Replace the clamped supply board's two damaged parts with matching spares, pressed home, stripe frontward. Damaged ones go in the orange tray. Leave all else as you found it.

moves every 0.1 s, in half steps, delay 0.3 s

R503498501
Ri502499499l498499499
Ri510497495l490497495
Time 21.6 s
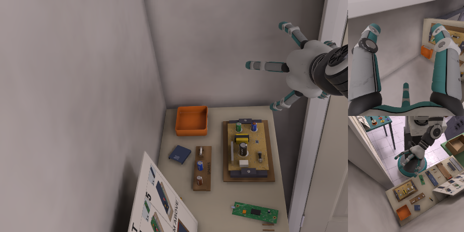C544 R547622405485557581411529464158t500410647i585472647m553573647r447573647l415472647e620517315

Ri519494489l481494489
Ri518494489l482494489
Ri516495489l484495489
Ri512496491l488496491
hold
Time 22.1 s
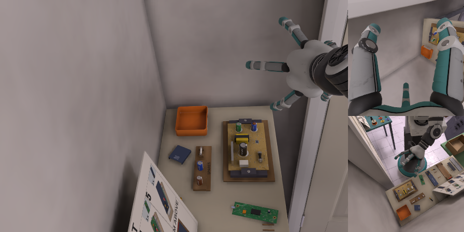C544 R547622405485557581411529464158t500410647i601467638m553573647r447573647l399467638e620517315

hold
R504502502
R517514508493508497500t500504500m498497500r502497500
R532528512484516494500t500507500m496494500r504494500
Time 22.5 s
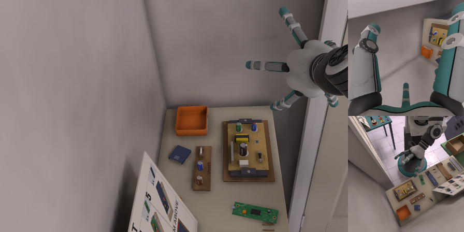C544 R547622405485556581411529464158t500410647i612463630m553573647r447573647l388463630e620517315

R546542515474522491500t500510500m494492500r506492500
R557552513468528488500t500510500m494492500r506492500
R557562506458530492500t500509500m494492500r506492500
R549566498452530496500t500507500m494491500r506491500
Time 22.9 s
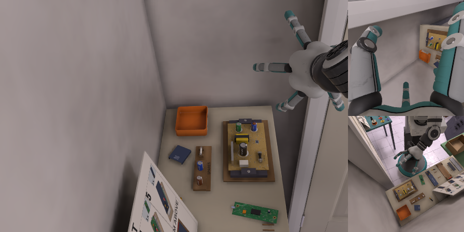C544 R552627407493563577410529468153t500416647i613463629m550568647r450568647l387463629e618517316

R536566493449528503500t500505500m494491500r506491500
R521562488448526508500t500505500m494491500r506491500
R502554489448522520500t500506500m493491500r507491500
R484546494451520528500t500507500m493491500r507491500
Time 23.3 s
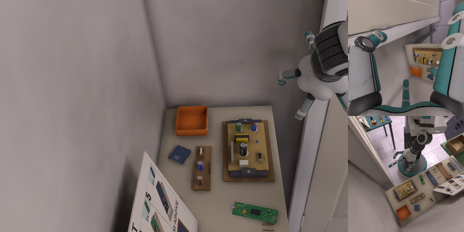C544 R564643406512586549405524481125t500428647i613463629m541556647r459556647l387463629e612520325

R470534506458518535500t500508500m493491500r507491500
R459524518465518541500t500508500m493491500r507491500
R455512533474516544500t500509500m493491500r507491500
R456504542481516544500t500508500m493491497r507491497
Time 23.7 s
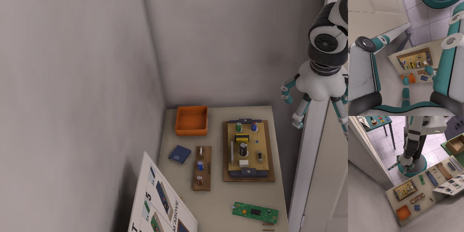C544 R561654404500599515400501491102t500436647i613463629m533546647r467546647l387463629e608523336

R464496543489514538500t500509500m493490493r507490493
R475492541496510529500t500509500m493490489r507490489
R486492526499506517500t500510499m494491489r506491489
Rt500511495m494492492r506492492
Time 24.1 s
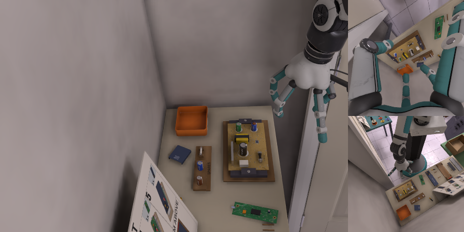C544 R550655412472596502404472504076t500446647i613463629m524534644r476534644l387463629e607527346

Rt500511491m494492496r506492496
Rt500511489m494492499r506492499
Rt500510491m494491500r506491500
Rt500510495m497496500r503496500
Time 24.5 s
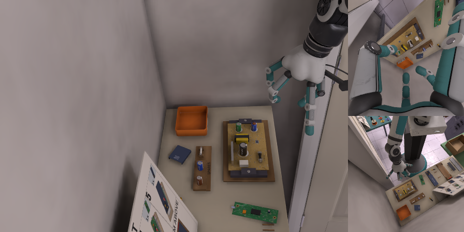C544 R548654416465594502407465507049t500460642i613463629m517523633r483523633l387463629e607528348

Rt500509497m497495499r503495499
R502496496t500507499
Rt500505500
R503498498t500506500m499499500r501499500
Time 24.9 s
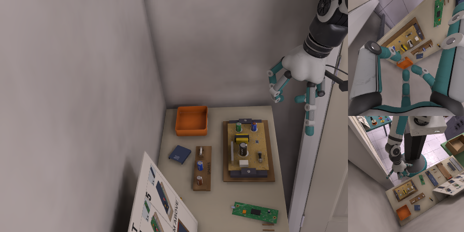C544 R548654416465594503407465507030t500472634i613463629m512516633r488516633l387463629e607528348

Rt500505499
Rt500501499
Rt500501500 B503502500
Rt500501500 B511510500
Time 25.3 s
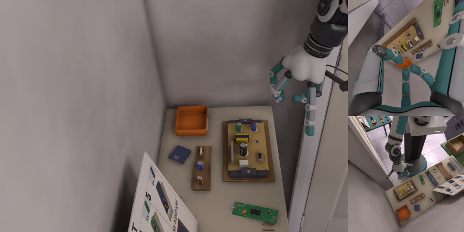C544 R548654416465594503407465507020t500480633i613463629m510514632r490514632l387463629e607528347

Rt500504498i498501502m498497498r502497498l502501502 B522519500
R492500496500500500500t500507496i495502505m496495496r504495496l505502505 B527524500
Rt500501501i500500499m500501501r500501501l500500499 B524521500
Ri502499498r498502502l498499498 B513512500
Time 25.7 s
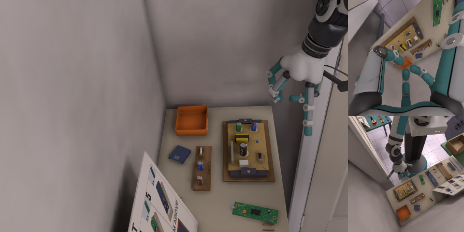C544 R544654414464593502407464507018t500482632i613463629m510513632r490513632l387463629e602528346

R511496502i503499497m502503502l497499497
hold
hold
hold
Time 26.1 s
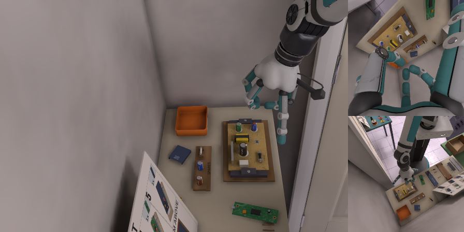C544 R532655411465594503407465507016t500484632i612463629m509513632r491513632l388463629e593528344

hold
hold
hold
hold
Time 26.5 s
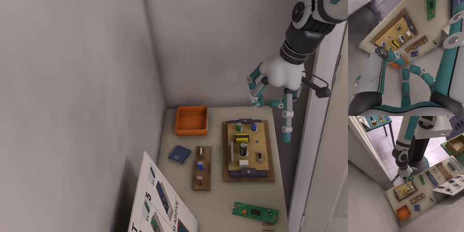C544 R535654412464593502407464507018t500483633i613463629m510514632r490513633l387463629e594528344

R502500499
R502510499e500512500
R502524499e500526500
R502538499e500538500
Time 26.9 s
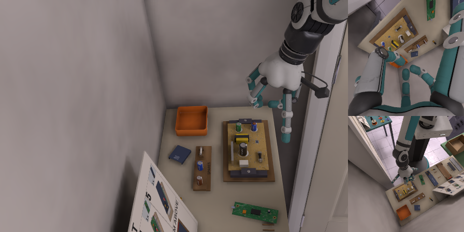C544 R534654412465593502407464507018t500483633i613463629m510514632r490513633l387463629e593528344

R502548499e498544504
R502550499e496546505
R502544499e499542503
R502538499e500540500
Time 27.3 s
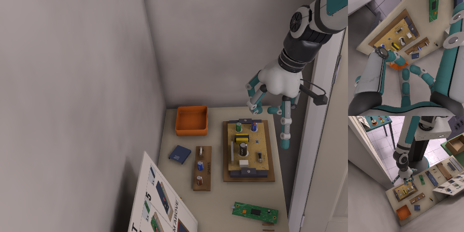C544 R534663412465593502407464507018t500483633i613463629m510514632r490513633l387463629e593535344

R503536498e502540499
R503536498e502540499
R502538499e500540500
R502538499e500540500
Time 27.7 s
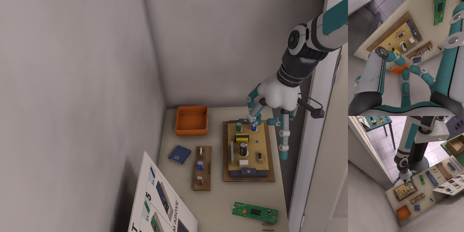C544 R534672412465593502407464507018t500483633i613463629m510514632r490513633l387463629e593544345

R502538499e500540500
R502536499e501540497
R502526499e504538492
R502512499
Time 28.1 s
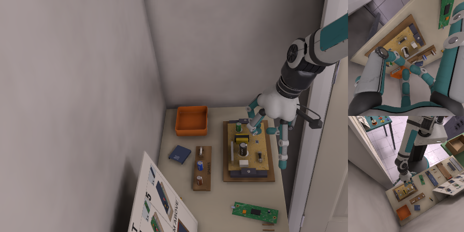C544 R534679412465593502407464507018t500483633i613463629m510514632r490513633l387463629e593551345

R502500499
hold
hold
hold
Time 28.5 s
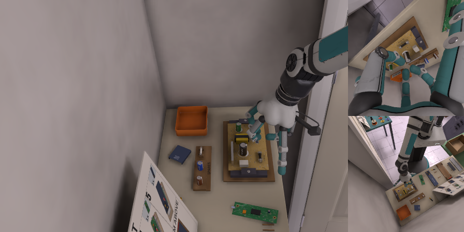C544 R534684412464593503407464507018t500483633i613463629m510514632r490513633l387463629e594558344

R501518497503512498500
R497536495506524494500
R494546492506528494500
R496548493507530493500
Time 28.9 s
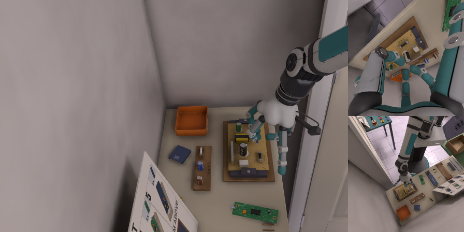C544 R534684412465593503407465508018t500483633i613463629m510514632r490513633l387463629e593558344

R497548495506526494500
R497546495504522495500
R501540497
R502530499502504499500
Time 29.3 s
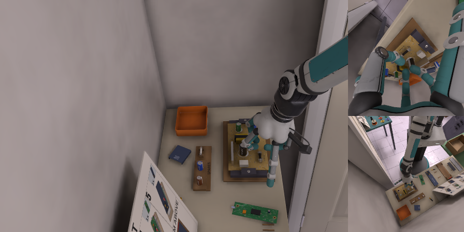C544 R533696411472595515409469527018t500483633i613463629m510514632r490513633l387463629e588560346

R504516499
R503506498
R503502498
hold
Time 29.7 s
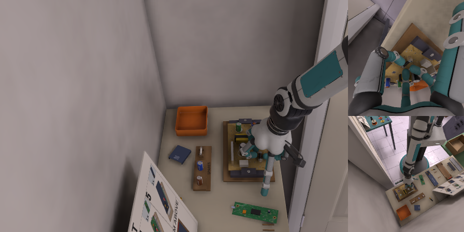C544 R533703411474595517410470532018t500483633i613463629m510514632r490513633l387463629e585563349

hold
Rt500503500m498497500
Rt500505500m497496500
Rt500505500
Rt500505500m497496500
Rt500505500m497496500
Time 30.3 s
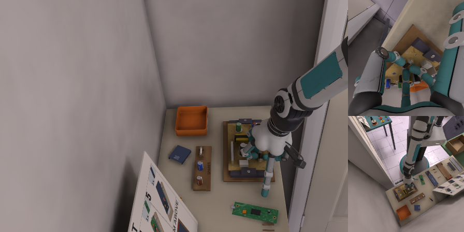C544 R533703411474595517410470532015t500486633i613463629m508512633r490514633l387463629e585563349

Rt500505500m497496500
Rt500499500m498497500
Rt500503497i499501501m499497497r502497498l501501501
Rt500507493i494502505m497495494r504494495l506502505
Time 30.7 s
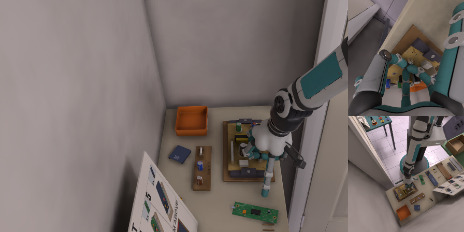C544 R533703411474595517410470532008t500491634i613463629m505508634r490514633l387463629e585563349

Rt500510492m495493493r506492494
Ri494502505m496494494l506502505
R502498499t500508494i494502505l506502505
R502496499i494502505r505492494l506502505
R502494499i494502504l506502504
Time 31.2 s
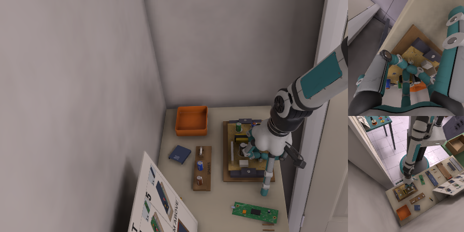C544 R533703411474595517410470532007t500492631i607465634m505507632r490514632l393465634e585563349

Rt500506496i494502504m497495496r504493495l506502504
R502492499t500507495i493502504r505492494l507502504
Rt500507494i493502504m496494495r505492493l507502504
R502492499i493502504l507502504
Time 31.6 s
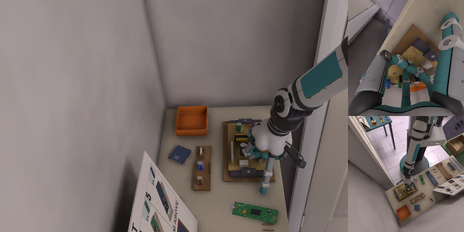C544 R533703411474595517410470532006t500492632i600468639m505507632r490514633l400468639e585563349

Ri493502504l507502503
R502490499
hold
R501490497
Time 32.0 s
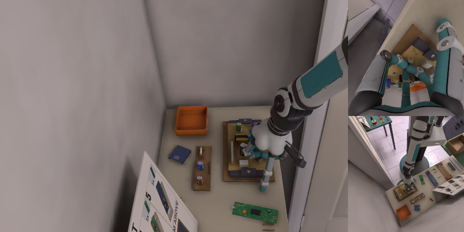C544 R533703411474595517410470532006t500492632i592470644m505507632r490514633l408470644e585563348

R501490497m496494494r503495497
hold
R502488499
R500472500r504496496
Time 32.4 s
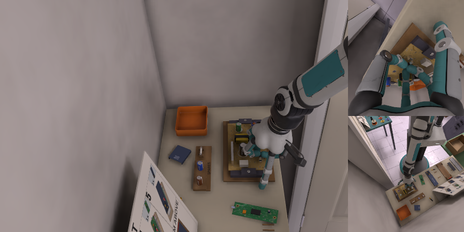C544 R533701411474595517410470532004t500492632i589471645m504507632r492511630l411471645e586562348

R493456507500504500500
R478450522499508498500
R459458539496512498500
R438474558493518497500
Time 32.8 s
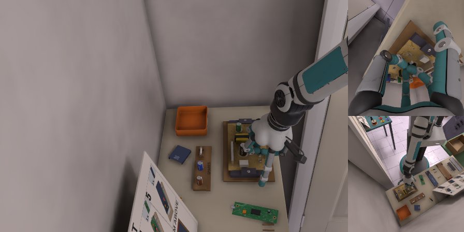C544 R533696411474595518411470533004t500492632i589471645m504507632r492511631l411471645e587560345

R426488569493522497500
R421496572493522497500
R422498574494522499500
R422498574496524498500
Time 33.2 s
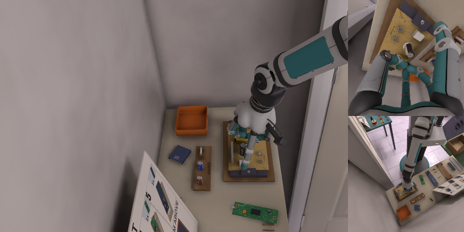C544 R520690423479596517415473545004t500492632i589471645m504507632r492511631l411471645e581565349

R424496570496524498500
R427498568494522499500
R434498563494520499500
R442500553497516499500
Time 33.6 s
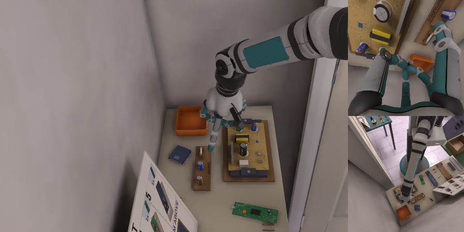C544 R505690436483597516422477559004t500492632i589471645m504507632r492511631l411471645e573576357

R447500547499514498500
R457506541497512499500
R468520531498510501500t500507495m497494495r504495495
R480526521500506500500
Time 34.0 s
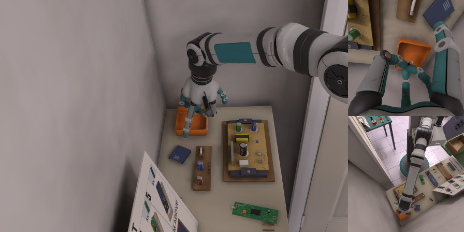C544 R490690450488598513431482571004t500492632i589471645m504507632r492511631l411471645e562599368

R491516508
R498502501501502502500
Rt500507495m496492494r504496497
R502496499501500502500
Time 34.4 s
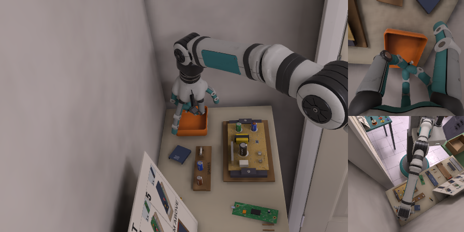C544 R485695455489599512435484574004t500492632i589471645m505507632r492510630l411471645e558615371

R502498499
hold
hold
R504522495
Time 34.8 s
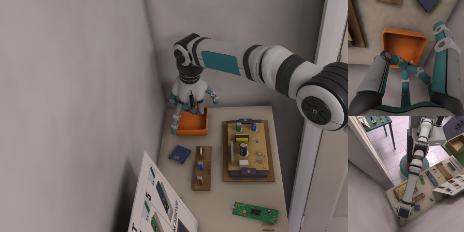C544 R485695455488598513435483574003t500492632i589471645m505507633r492508630l411471645e558614371

R506544494500502500500
R508550494
R505536497
R505520497
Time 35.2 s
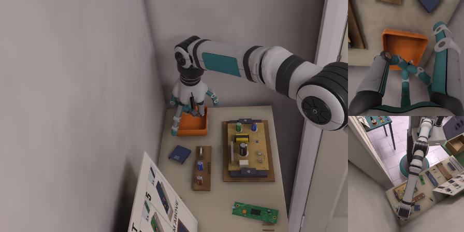C544 R485700455489598513436483575003t500492632i589471645m505507633r492508630l411471645e558615371

hold
hold
hold
hold
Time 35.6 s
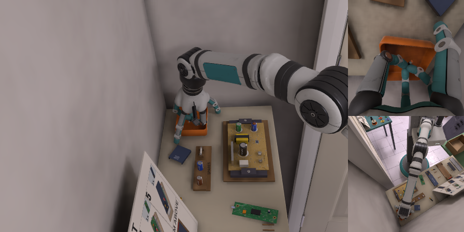C544 R486705455489598513436483575003t500492632i589471645m505507633r492508630l411471645e558617372

Rt500504498m497496497r502499499
R502498499499500498500t500500499m500499500r500499500
Rt500499500m500501500r500501500
Rm501501500r499501500
Rt500499500r499502500
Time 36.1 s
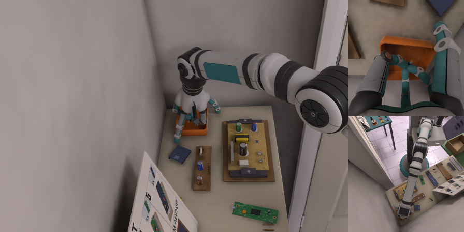C544 R486705455489598513436483575003t500492633i589471645m505507633r492508630l411471645e558617372

R502494496t500498499i502500499m501501499r499502500l498500499
R502478496t500495499i503499499m503504499r498503500l497499499
R502458496501498502500t500495500i509497495r499503501l491497496
R504448485501492502500i513496492m502503500l485495492
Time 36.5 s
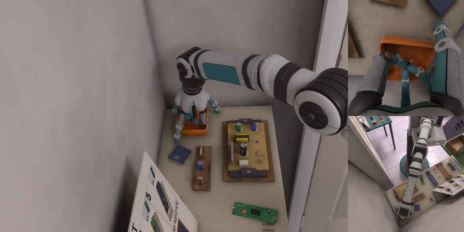C544 R486705455489599513436483575006t500491633i589471645m506508633r491510630l411471645e557618372

R507450474501482502500i512496492r500501502l485495490
R508464461501474502500t500499500i512496491r501500501l489496492
R509480456500468500500i511496492r501499501l493498493
R508492451500466500500i508497493l493498493
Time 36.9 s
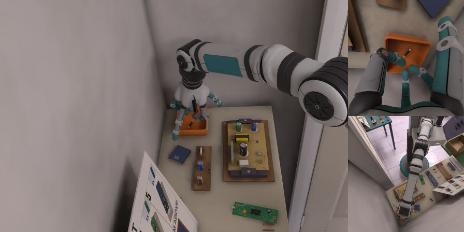C544 R486696452487598513431482570015t500486633i601467639m509512632r490513631l396466637e559607370

R508494451501466502500l494498494
R510496450501466502500i503499498l494498494
R511496452500466500500l494498494
R509498453498466501500l496499496
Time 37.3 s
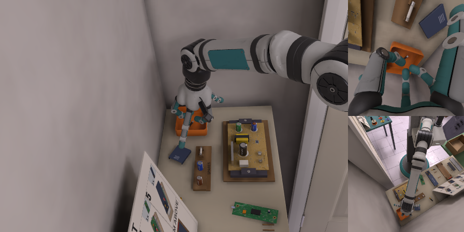C544 R488693442484598510416481552014t500485633i611464630m509512632r491512632l392465633e562595365

R509498453498466501500l496499496
R509498453500466500500
R509500453501466502500
R509502456499468503500
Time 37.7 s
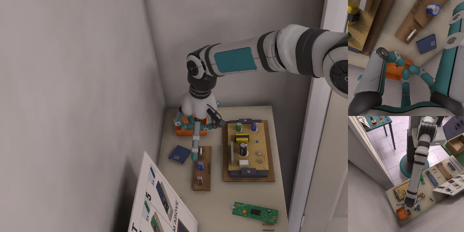C544 R490693432481598505406480529014t500485633i613463629m509512633r491512632l390465632e564587361

R507506464498474501500
R504504478500484500500
hold
hold
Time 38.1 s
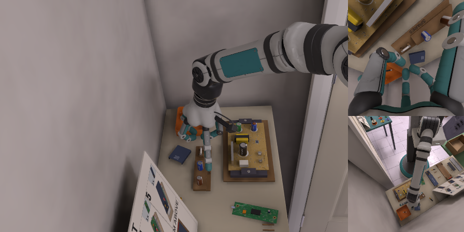C544 R491694423479598501402479507014t500485633i613463629m509512633r491512632l390465632e565582358

hold
hold
hold
R503518501499500496500
R504538499500500493500
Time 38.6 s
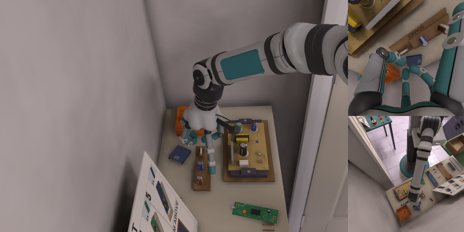C544 R491694422479598501402479504014t500485633i613463629m509512633r491512632l390465632e565582357

R503548498498500494500
R502542499499500496500
R502534499
R502524499
R503514498
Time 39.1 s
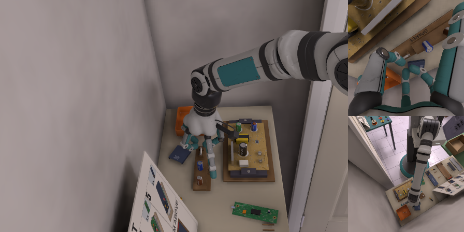C544 R492701422483599500402483504014t500485633i613463629m509512633r491512632l390465632e563586359

hold
hold
Rt500504500m498497500r502498501l497499497
Rt500505500m497496500r503497501
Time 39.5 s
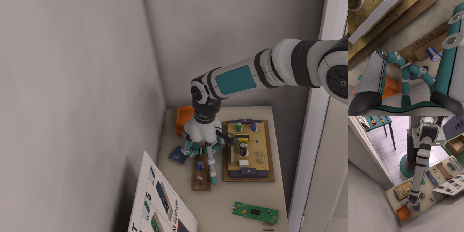C544 R492707422484599501401484504014t500485633i613463629m509512633r491512632l390465632e561589360

Rt500505500m497496500
Rt500505500m497496500r503496500
Rt500501500m497495500r503496500
Rm496495500r504495500
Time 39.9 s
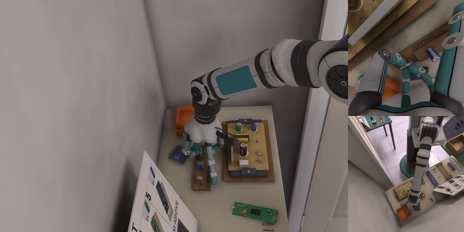C544 R492707422484599500401484504008t500489633i613463629m507510633r493510633l390465632e561589360

Rm495493501r505494501
Rt500504497i499501501m497497496r503497496
R504504499t500508495i496502504m496495493r504496493l501500500
Ri494502505l503501502
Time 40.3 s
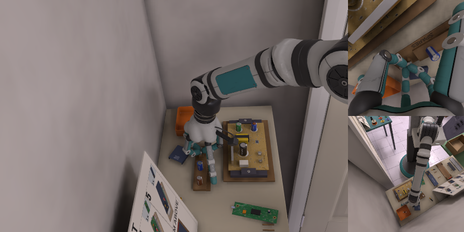C544 R491706422484599501401484504003t500490633i613463629m506507636r494507635l390465632e561589360

Rt500508495i494502505m495494494r505494494l504501503
Ri494502505l502501502
R502496499t500508495i494502505m495493494l501500500
R502488499t500508494i494502505m494493493r506493494l501500500
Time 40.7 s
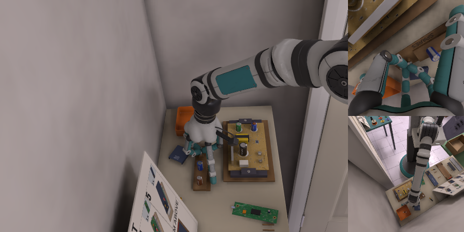C544 R492707422484599500401484504003t500492632i607465634m506508634r494508633l396467637e561589360

R503474501i494502504m494492492r506492493l501500501
R506454498t500508493i497501502l506502504
R520442494501502502500
R540436488503504505500i497501502l504501502
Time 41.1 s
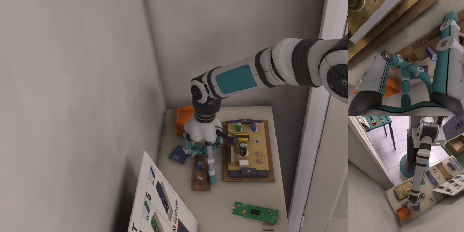C544 R492705422484599500401484504002t500492633i601467639m506508634r494508634l398467638e562588360

R568446479506504508500l503501501
R592466472507504510500l503501501
R608486467508506512500l505501502
R610496467508506512500l505502503
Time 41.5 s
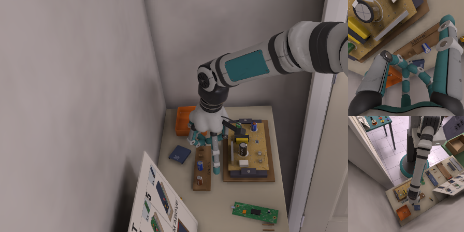C544 R500693419481598503402480506002t500492633i597469642m506508634r494508634l404469642e570575354

R606500468509504511500
R596502472508504509500
R574510477506504508500
R546522486503504505500
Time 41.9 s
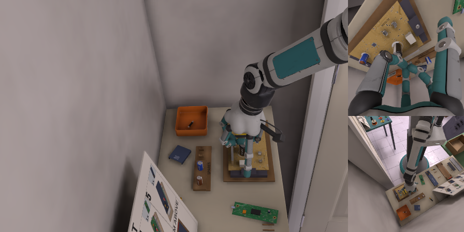C544 R522691413472595510405471508002t500492633i596469642m506508634r494508634l409471645e584562346

R522524493
R508514497
hold
hold
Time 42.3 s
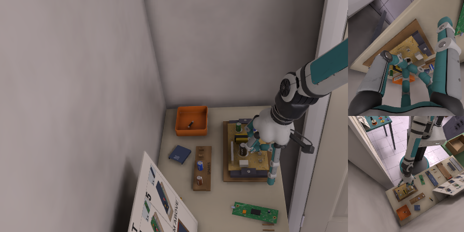C544 R533695410468594514406467509002t500492633i596469642m506508634r494508634l410471645e589559345

hold
R502512499
R503524501500498500500
R503526501
R503520501
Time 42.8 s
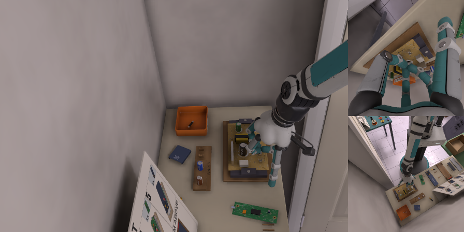C544 R533696410469594514406467509002t500492633i596469642m506508634r494508634l410471645e589560346

R502514499
R501508497
R501506497
R501506497
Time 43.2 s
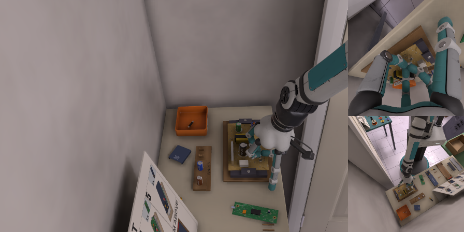C544 R533701410469594514406467509002t500492633i596469642m506508634r494508634l410471645e587562349

R501502494
R502502492t500508495m494492493
R501502487
R501502487
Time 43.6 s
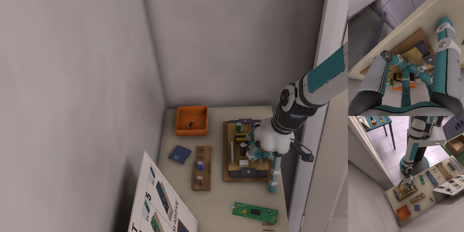C544 R533702410469594514406467509002t500492632i596469642m506508634r494508634l410471645e587563349

R501502487
hold
R502502492
R501502494
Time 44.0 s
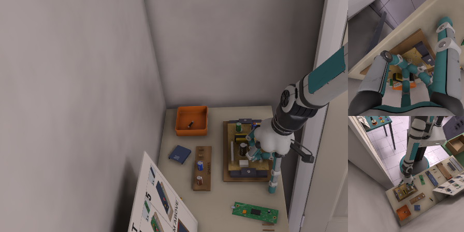C544 R533702409469594514406467509002t500492633i596469642m505508634r494508634l410471645e587562348

R501500494500500500500
hold
hold
R501498497
hold
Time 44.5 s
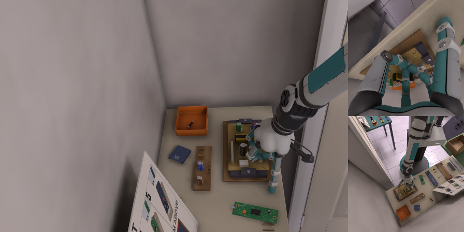C544 R533702409468594514406467508002t500492633i596469642m505507634r494508634l410471645e587562348

Rr507492492
hold
R502498499
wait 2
Rm495492493
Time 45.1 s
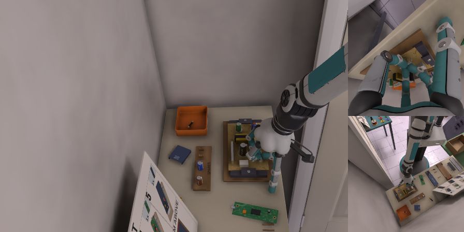C544 R533702409469594514406467509002t500492633i596469642m506507634r494508634l410471645e587562349

R501498497t500505496m497495495r504494494
R501500494t500502499m500498499r500498499
R500502493t500499500m501500500r499500500
Rm502501500r498501500
Rt500499500
Rt500499500m503501500r498501500
R502498496498502501500t500496500m504503500r498503500
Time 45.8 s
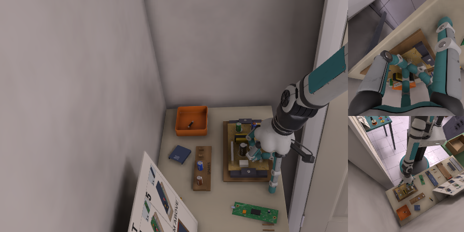C544 R533702409468594514406467508004t500491633i596469642m506508634r493508634l410471645e587562348

R501490497497512507500t500493500i506498496m506505500r497505500l491497495
R500482500497522509500i509497493m505504499r498504499l487496492
R496480505496528512500t500497500i512496491m501501499r500501499l484495489
R493486507496528512500i511496491l488496491
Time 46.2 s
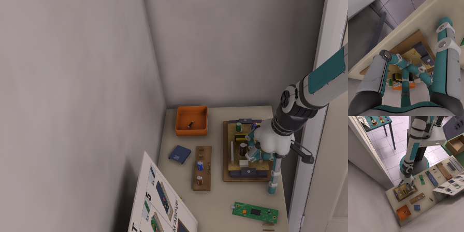C544 R533702409468594514406467510010t500489633i596469642m508511634r491510634l410471645e587562348

R491490508496528512500t500501500i508497493m498499500r502499500l490496492
R489494509496526512500
R490500507498520511500i502499498l495498496
R493506504498514508500i503499497
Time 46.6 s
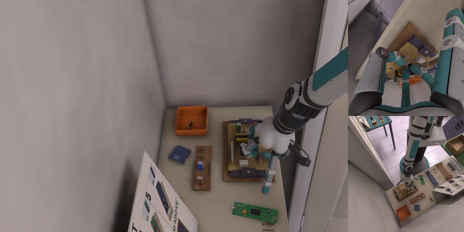C544 R532699410463591518413459529016t500484633i609464632m510513633r490512633l394466635e588561347

R498510501498508504500
R503514501
R500516500
R500514500t500496503
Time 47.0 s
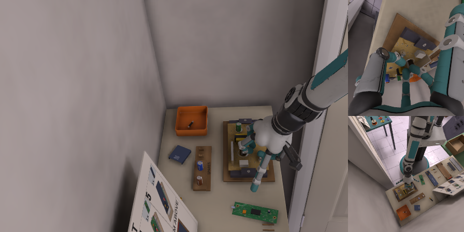C544 R530699412460589522421455542014t500486632i611464631m509512633r491512633l388463629e588562348

R498512501
R498512501t500494506
Rt500492508
Rt500491510
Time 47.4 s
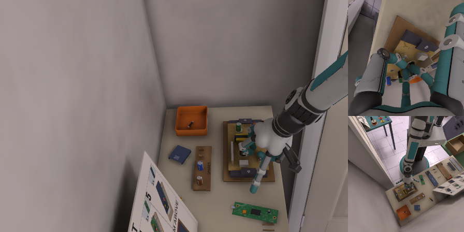C544 R530701412460589521422455542012t500489629i611464631m509512633r491512633l388463629e587562349

Rt500489511
Rt500488512
R496506501t500484512m501502500r499502500
R496494501t500478512m503505500r496505500
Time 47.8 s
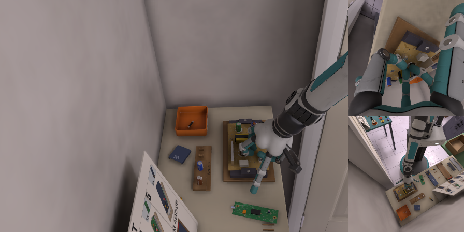C544 R530701411460589521422455543011t500490627i611464631m509512633r491512633l388463629e587563349

R497478502t500476511m504505500r496505500
R501460504500496500500t500477509
R503450512501492497500t500484505
R503456534498480494500t500501498
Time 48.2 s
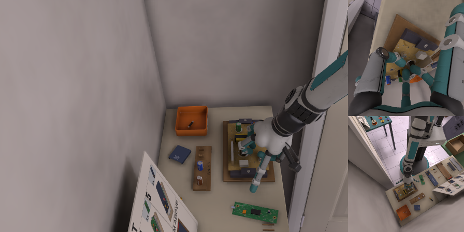C544 R530699412460589521422455543025t500478634i611464631m511516633r489516633l388463629e588561347

R507474553498470489500t500512495
R509490564496466486500t500513494
R509496564497464485500t500509496
R509498564497464485500
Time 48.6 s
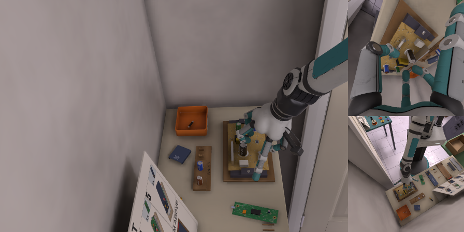C544 R530691418462591515414459532033t500469637i611464631m513518633r487517633l388463629e590561348

R509498561497466488500
R508502555497468488500
R506506544498474489500
R504506524501486494500
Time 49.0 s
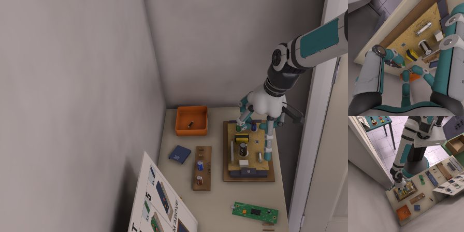C544 R532691432469595503405469509028t500478633i611464631m513518633r487517633l388463629e588568358

R502500506502496499500
hold
hold
hold
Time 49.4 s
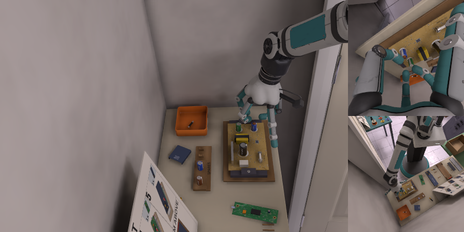C544 R533692438474597499404474497028t500478633i611464631m513518633r487517633l388463629e586573363

R502502499
R502516499
R502530499
R501538497
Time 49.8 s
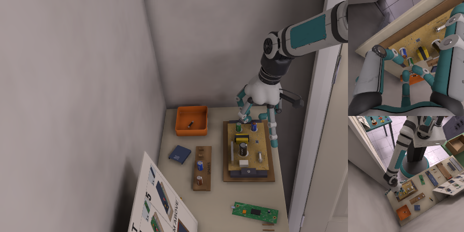C544 R533692438474597499404474497028t500478633i611464631m513518633r487517633l388463629e586573363

R502536499
R503528498
R503520498
R501510497
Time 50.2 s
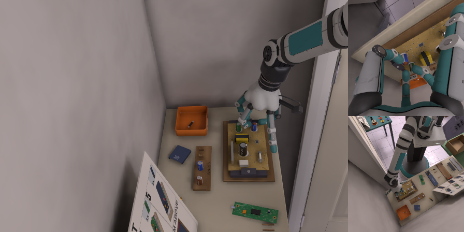C544 R533699438474597499404474497028t500478633i611464631m513518633r487517633l388463629e585577366

hold
hold
hold
Rt500503500m497497500r502497500
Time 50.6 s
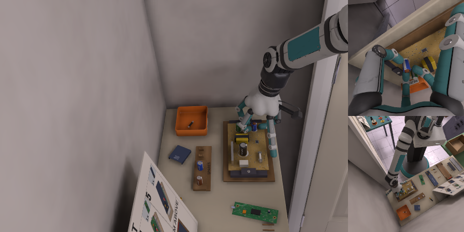C544 R533702438474597499404474497028t500478633i611464631m513518633r487517633l388463629e584578367

R502498499t500505500m497496500r503496500
Rt500505500m497496500r503496500
Rt500505500m497495500r504495500
Rt500505500m497495500r503495500
Rt500505499m497495499r504495499
Rt500501499m499499499r501499499
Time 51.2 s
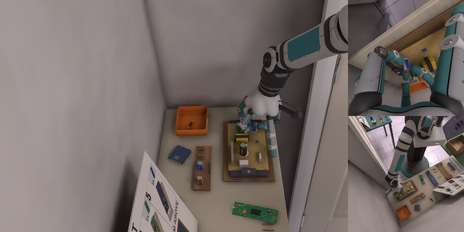C544 R533702438474597499404474497018t500483633i611464631m510514633r490514633l388463629e584578367

Rt500506495i500501500m496495495r503496495l502501501
Rt500511491i497501503m494492492r506492492l504502504
Rt500514489i494502505m492489490r508490490l506502505
Ri494502505l506502505
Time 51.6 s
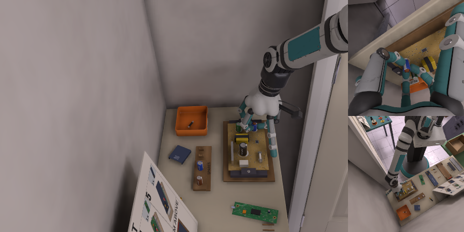C544 R533702438474597499404474497014t500485634i611464631m509512634r492511634l388463630e584578367

Rt500514489i494502505r507491492l506502505
R499496498i494502504m493491492l506502505
R499494498t500514488i496501503l506502504
R499490498i497501502l506502504
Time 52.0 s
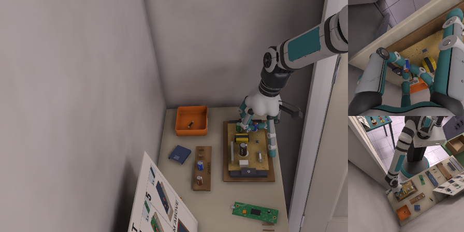C544 R533703438474597499403474497011t500485633i605466636m508510632r492510632l394466635e584578367

R499486498i496501502l505501503
R499482498t500515487i498500501r507492493l506502503
R499478498i497501501l505502503
R496472498500502500500i496501502l505502503
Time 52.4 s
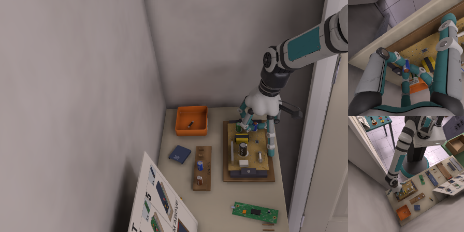C544 R533702438474597499403474497011t500485634i600468640m508510632r492509632l401468640e584578367

R495468496l505501502
R488458493500506500500i495502503m494492493l503501501
R477448487501514502500
R459450489501522502500l502501501
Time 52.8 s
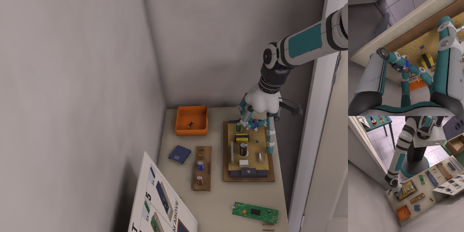C544 R532698438474597499403474498010t500485633i595469642m508510632r492509632l407470644e585576365

R443464502501528502500
R435482514501532502500
R431492519501536502500
R432494521501536502500
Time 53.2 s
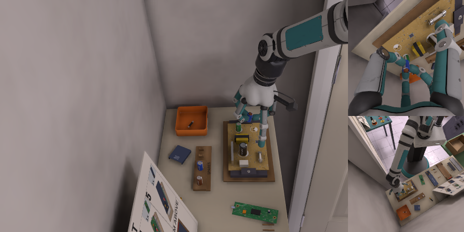C544 R527689436474596502404474507010t500486633i591470645m508510632r492509632l410471644e584572361

R433496523502536503500
R433498523502536503500
R433498523502534503500t500515486m494492494r507493494
R435498524502534503500
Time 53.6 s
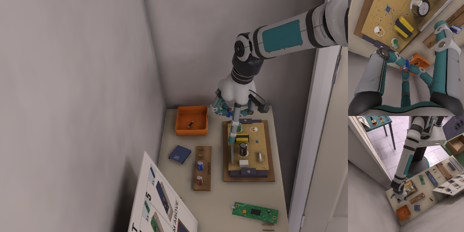C544 R511687441475596510410473534010t500486633i591471645m508510632r492509632l411471645e576577361

R433500526501536502500
R435506529501536502500
R437512535502534503500
R450520536502528503500
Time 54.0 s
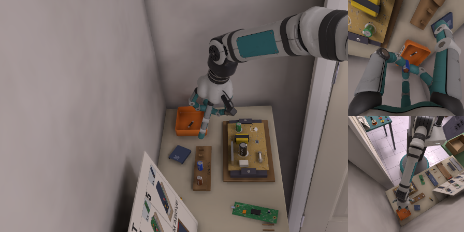C544 R496687447477596517422471556010t500486633i591471645m508510632r492509632l411471645e568586363

R471530532501518502500
R488528522501508502500
R498514511
hold
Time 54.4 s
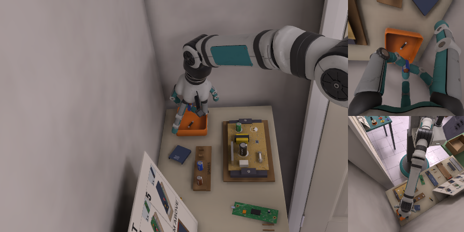C544 R485690453480595522436470571010t500486633i591471645m508510632r492509632l411471645e561597366

hold
Rt500515485m495492494r506494495
hold
R502500499
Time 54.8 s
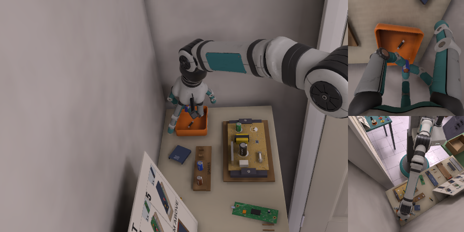C544 R483694456480595523439470573010t500486633i591471645m508510632r492509632l411471645e560604368

R502520499
R502542499
R501548497
R501538497
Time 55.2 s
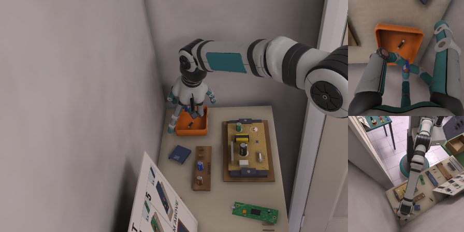C544 R483694456480595523438469573010t500486633i591471645m508510632r492509632l411471645e560604369

R502518499501500502500
R502504499
hold
hold
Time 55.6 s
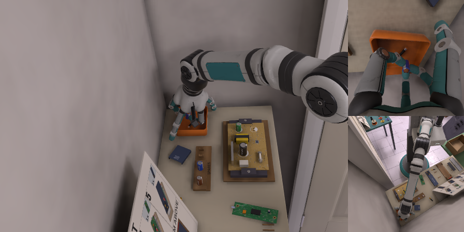C544 R483704456480595523438469573010t500486633i591471645m508510632r492509632l411471645e559608370

Rt500512489m496494496r505495497
Rt500504497m498498499r502498499
Rt500499500m499500500r500500499
Rm500500499r500500499
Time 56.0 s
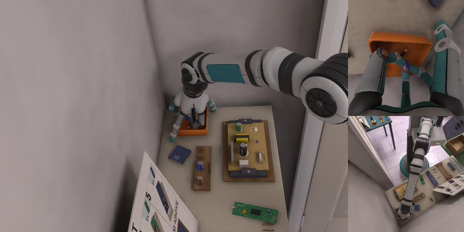C544 R483704456480595524439469573010t500486633i591471645m508510632r492509632l411471645e559608370

Rt500499499m500501499r500501499
R502494499m501501499
R502474496t500497499m502503500r498503500
R503454493499498498500t500493499i507498496m504506500r495507500l492497496
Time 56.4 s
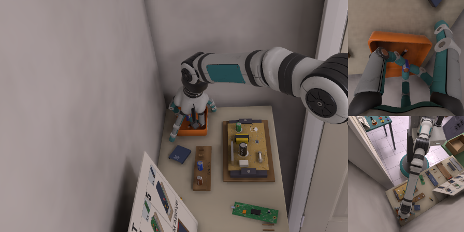C544 R483704456480595524439469573013t500484633i591471645m509511632r491510632l411471645e559608370

R506448472497490495500t500494500i513496492r495507501l487496492
R508456447494480492500t500497500i513496492r497505500l487496492
R510470426495472489500i512496491r499502500l487496491
R514486416494468487500t500501500i510497492r500501500l490497493
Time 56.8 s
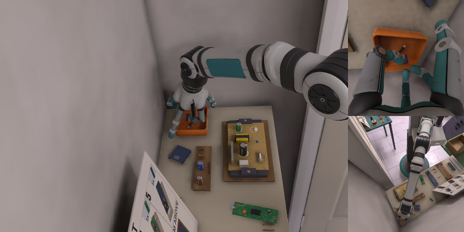C544 R483697454481596522436471571025t500478632i596469642m512516632r488516632l405469642e560603368

R514496413490466485500i508497493l492497494
R513498412490464485500l494498495
R513498412490464485500
R513498412490466485500
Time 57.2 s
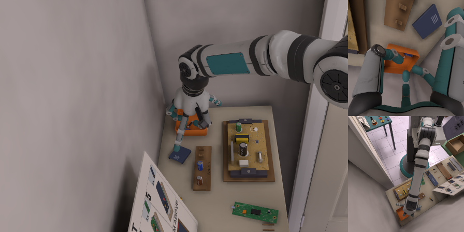C544 R486693437485598514419480556028t500478633i610465632m513517632r487518632l392465633e561591361

R513498415490466485500i501500499
R512498417491468487500
R511502430492472488500l499500499
R509506446494478492500
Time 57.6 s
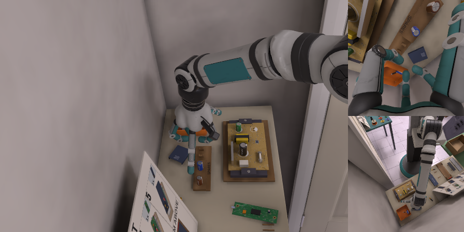C544 R489693418494600505406492533028t500478633i612464630m513517632r487518632l388464630e560584355

R506506472497488495500
hold
R502498499
hold
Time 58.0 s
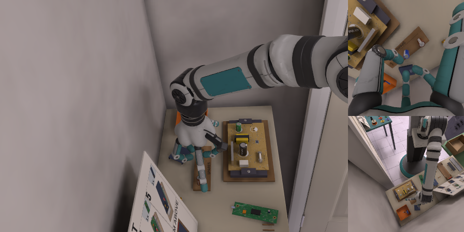C544 R491694407499600501402499518028t500478633i613464629m513517632r487518632l387464629e560581350

R502500499
R503516501
R504532499500502500500
R504538499
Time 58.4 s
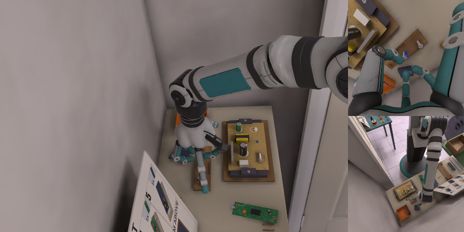C544 R491694406500600500402500518028t500478633i613464629m513517632r487518632l387464629e560581350

R504538499
R503530501
R503520501
R502510499
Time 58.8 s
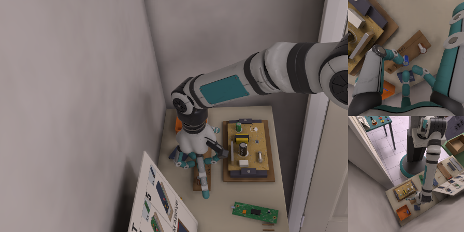C544 R491702407500600500402500519028t500478633i613464629m513517632r487518632l387464629e558585352

hold
hold
hold
Rt500503500m498498500r502498500
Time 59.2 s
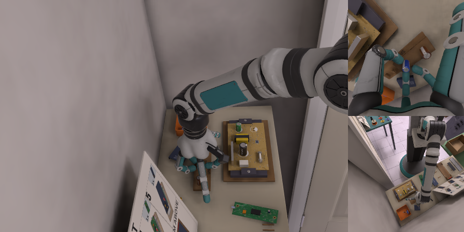C544 R491705407500600500402500519028t500478633i613464629m513517632r487518632l387464629e557586353

Rt500505500m497497500r503497500
Rm497497500r503496500
Rt500505500m497496500r502496500
Rt500505500m497496500r502496500
Rt500505500m497496500r503496500
Rt500505500m497496500r503496500
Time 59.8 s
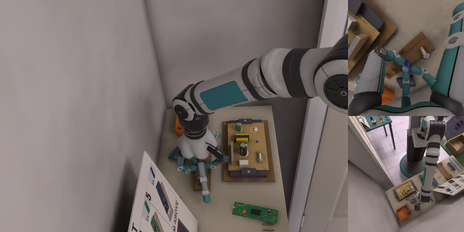C544 R491705407500600500402500519020t500483633i613464629m511515632r490515632l387464629e557586353

Rt500503498m499498498r501498498
Rt500508493i496501504m495494494r504494494l504501503
Rt500513487i494502505m492489489r508490489l506502505
Rt500514487i494502505m492488489r508489489l506502505
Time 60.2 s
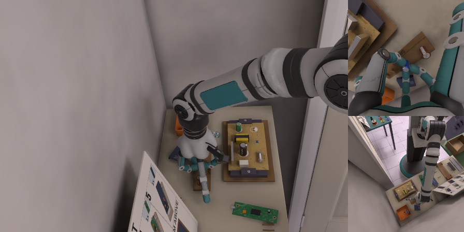C544 R491705407500600500402500519012t500487634i613464629m509512633r491512633l387464629e557586353

Rt500515488i494502505r509489490l506502505
R502492499i494502505l506502505
R500484500i494502505m491488490l506502504
R503472501i494502504l506502504
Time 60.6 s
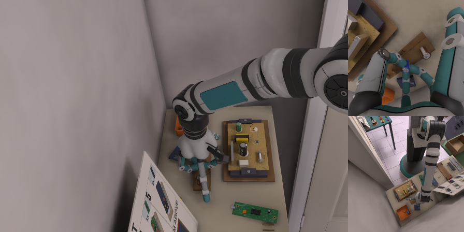C544 R491705407500600500402500519011t500488632i606466635m508511632r492512632l393466634e557586353

R504460502i495502504m491488489l507502504
R516450509501500502500i496501503l507502504
R534448523503500505500
R558460536511500512500i501500499l505501503
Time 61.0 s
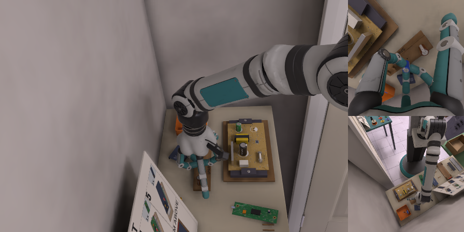C544 R491701407500600500402500519011t500488632i600468640m508511632r492512632l400468639e558585352

R577476550517500522500
R588488557518500524500l504501502
R590496560513500516500l504501502
R586498560504500502500
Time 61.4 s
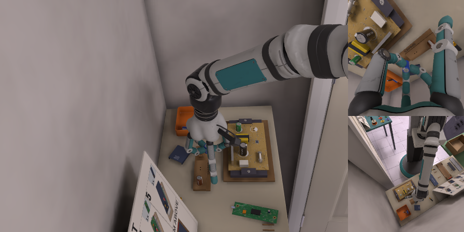C544 R501692414490599507402489518011t500488632i597469642m508511632r492512632l407470643e569573350

R584500562491500487500
R580500559483500478500
R572500553482500476500
R557504542486500483500
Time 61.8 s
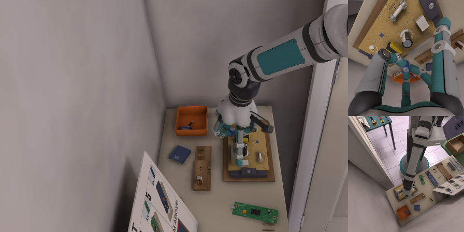C544 R520691428487599510403486518011t500488632i596469643m508511632r492512632l411471645e578571355

R539512527493500490500
R523512513
R511504505
hold
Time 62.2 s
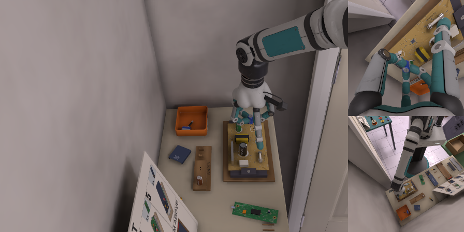C544 R532693437500600500402500518011t500488632i596469643m508511632r492512632l411471645e579577363

hold
hold
hold
Ri505498496r508488490l493498496
Rl488496493
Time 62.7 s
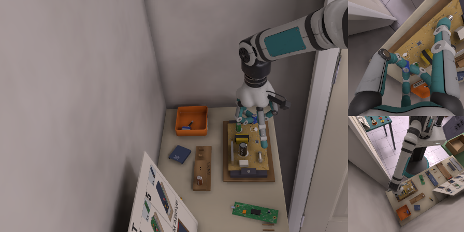C544 R534694438500600500402500518011t500488632i596469643m508511632r492512632l411471645e579578364

Rl487496492
Rl488496492
Rl490497492
Rl491497492
hold
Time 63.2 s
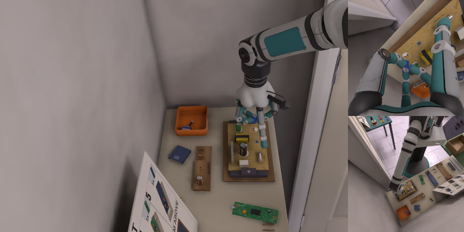C544 R534694438500600500402500518011t500488632i596469643m508511632r492512632l398467637e579578364

Rl496499497
hold
hold
R502514499500504500500
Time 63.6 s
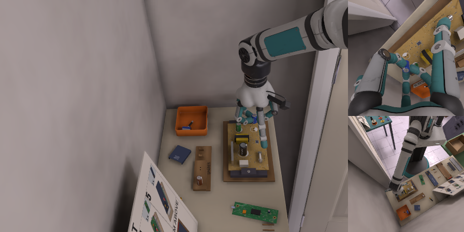C544 R534694438500600500402500518011t500488632i596469643m508511632r492512632l388464629e579578364

R499530498500508500500
R499532498
R502522499501502502500
R502514499501502502500
R502510499i505498496
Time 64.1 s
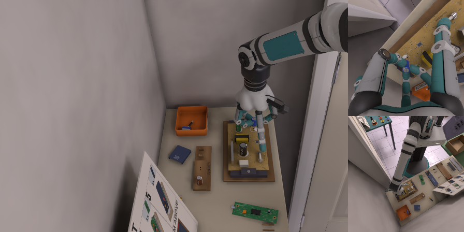C544 R533699438500600500402500522011t500488632i596469643m508511632r492512632l388464629e578580365

R501510497i506499496
R501512497i506501496
R501514497i507503496
R501516497i507504496
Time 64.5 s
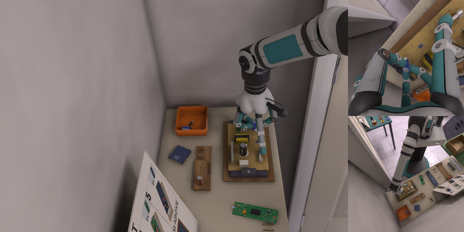C544 R534701438500600499403500522011t500488632i599466640m508511632r492512632l388464629e578581366

R501520497i507505496
R501522497
R499524496
hold
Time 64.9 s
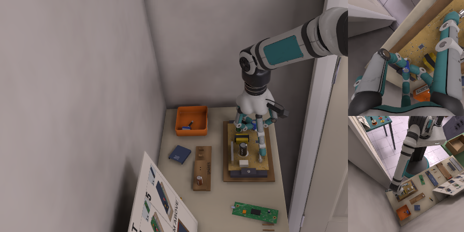C544 R533701438499600500403499522011t500488632i605469637m508511632r492512632l388464629e578582366

R501518497i504495496
R501512497i503492496
Ri502490496
R501510497i504496496
Ri505501496
Ri506503496
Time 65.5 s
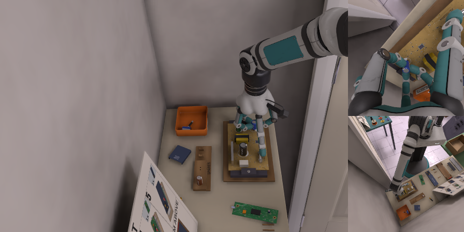C544 R533701438500600500403499523011t500488632i608463634m508511632r492511632l388464629e578581366

R501508497
R501496497
R501480497
R501466497
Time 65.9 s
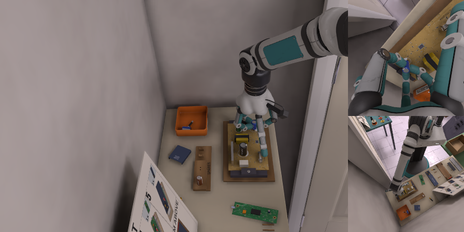C544 R533701438500600501403500523011t500488632i613463629m508511632r492511632l388464629e578581366

R501462497
R501476497
hold
R502498499
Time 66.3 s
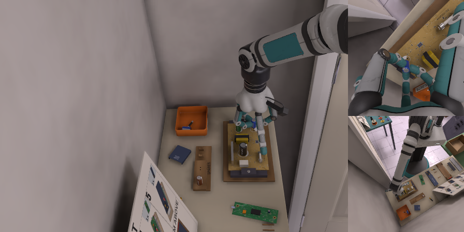C544 R533698438500600500403500523011t500488632i614463628m508511632r492512632l388464629e578580365

hold
R502500499
R502512499
R502524499500502500500
R502526499
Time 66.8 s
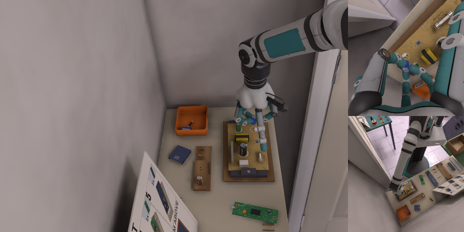C544 R533695438500600500403500523011t500488632i614463628m508511632r492512632l388464629e579578364

R502518499
R502510499500500500500
R502508499
R502508499
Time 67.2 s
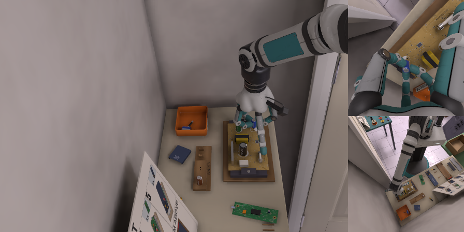C544 R533699438500600500403500524011t500488632i614463628m508511632r492512632l388464629e578580365

R501510497
R501512497
R501516497
R501520497
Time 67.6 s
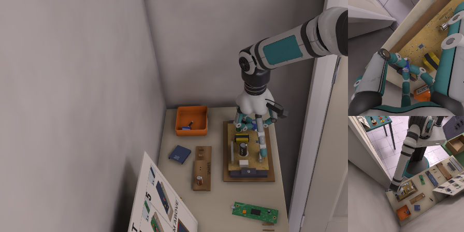C544 R534701438500600500403500524011t500488632i614463628m508511632r492512632l388464629e578581366

R501522497
R501524497
hold
R501518497
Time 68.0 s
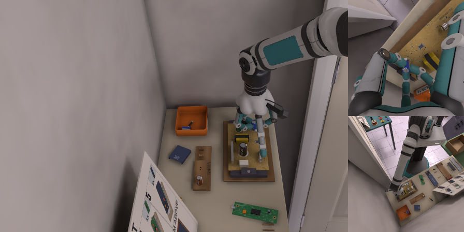C544 R533701438500600501403500524011t500488632i614463628m509511632r492512632l388464629e577582366

R501512497
hold
hold
R501496497
R501480497
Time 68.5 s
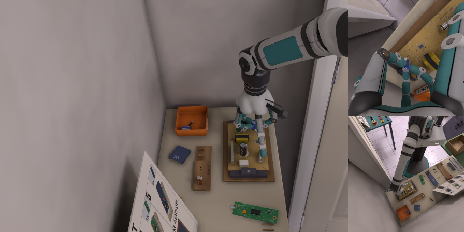C544 R533701438500600500403500524011t500488632i614463628m509511631r492511631l388464629e577582366

R502466499
R502464499
R503476498
hold
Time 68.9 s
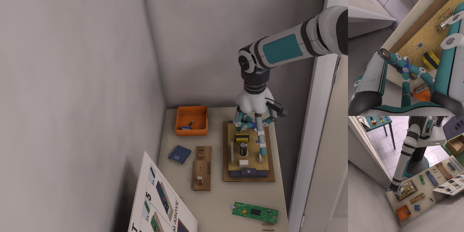C544 R533699438500600500403500524011t500488632i614463628m508511632r492511632l388464629e578581366

hold
hold
R501512497
R499524496
R499526496
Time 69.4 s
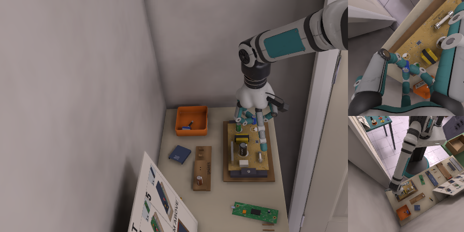C544 R533695438500600500403500524011t500488632i614463628m508511632r492512632l388464629e579579364

R501518497
R502512499
R502508499
R499508498
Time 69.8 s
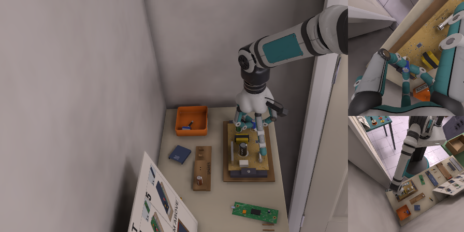C544 R533700438500600500403500524011t500488632i614463628m508511632r492512632l388464629e578580365

R499510498
R499512498
R501516497
R501516497
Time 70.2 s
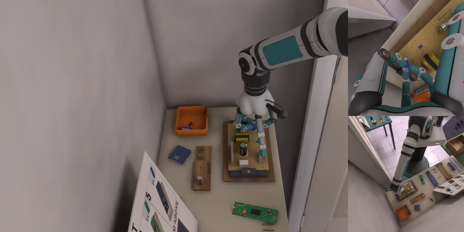C544 R533701438500600500403500524011t500488632i614463628m508511632r492511632l388464629e577581366

R501518497
R499516498
hold
R499510498
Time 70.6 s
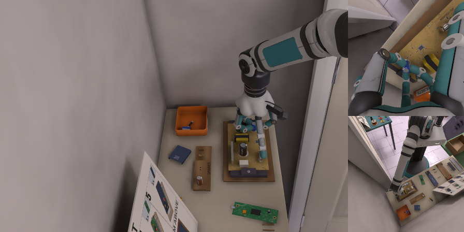C544 R533703438500600500403500524011t500488632i614463628m508511632r492511632l388464629e577582366

R501504497
hold
R499504498
hold
hold
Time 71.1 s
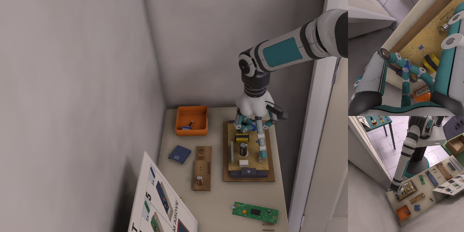C544 R533703438500600500403500524011t500488632i614463628m508511632r492511632l388464629e577582366

Rt500508494i502499498m495494495r504494495
Rt500499500i501500500m500499500r500499500
Rm500501500r500501500
Ri499500501
Rt500499500m501502500r499501500
R502496499r499501500
R502480499t500495500m503504500r497505500
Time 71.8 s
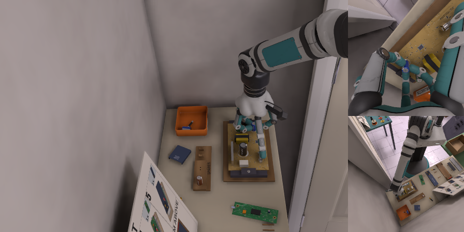C544 R533703438500600500403500524013t500485632i614463628m509511632r491512632l388464629e577582367

R502462496t500492499m504505500r496506500l499500500
R506444494501500504500t500494500m503504501r497504501
R508434490501500509500
R516426484505498518500
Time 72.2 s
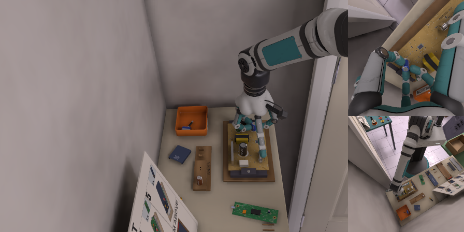C544 R533699438500600500403500524022t500481632i614463628m511515632r489516632l388463629e578580365

R522426476506496527500t500501500m500501500
R527426472506494530500t500501500i499500501m500501500
R525430473507494529500
R521440477505496526500
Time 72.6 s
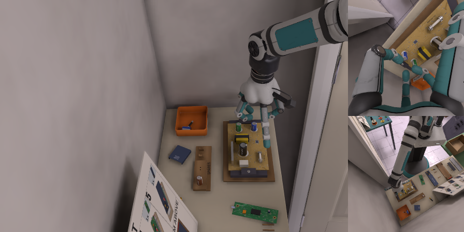C544 R536685435487599503403487522027t500478633i614463628m513517632r487517633l387464629e586569357

R517452482504496521500
R511472491502498513500
R505488497
hold
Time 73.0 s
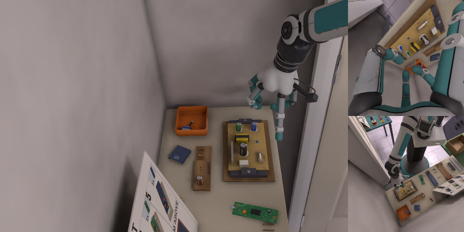C544 R540672430469595506407468517027t500478633i613463629m513518632r487517633l387464629e595559347

hold
hold
hold
hold
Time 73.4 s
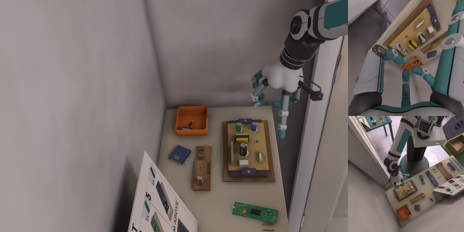C544 R540671430466594506408466518027t500478633i613463629m513518632r487517633l387464629e596558347

hold
hold
hold
hold
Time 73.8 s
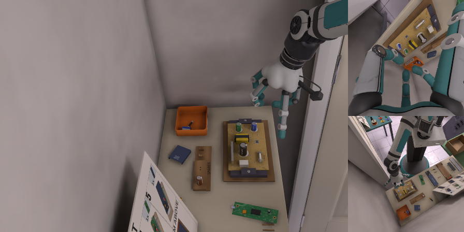C544 R540671430467594506408466518027t500478633i613463629m513518632r487517633l387464629e596558347

hold
hold
hold
hold
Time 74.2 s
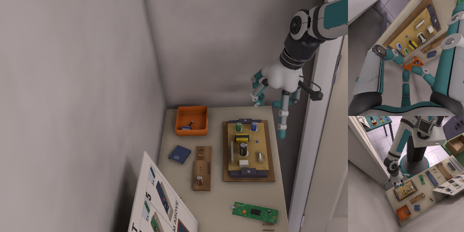C544 R540671430467594506408466518027t500478633i613463629m513518632r487517633l387464629e596558347

done
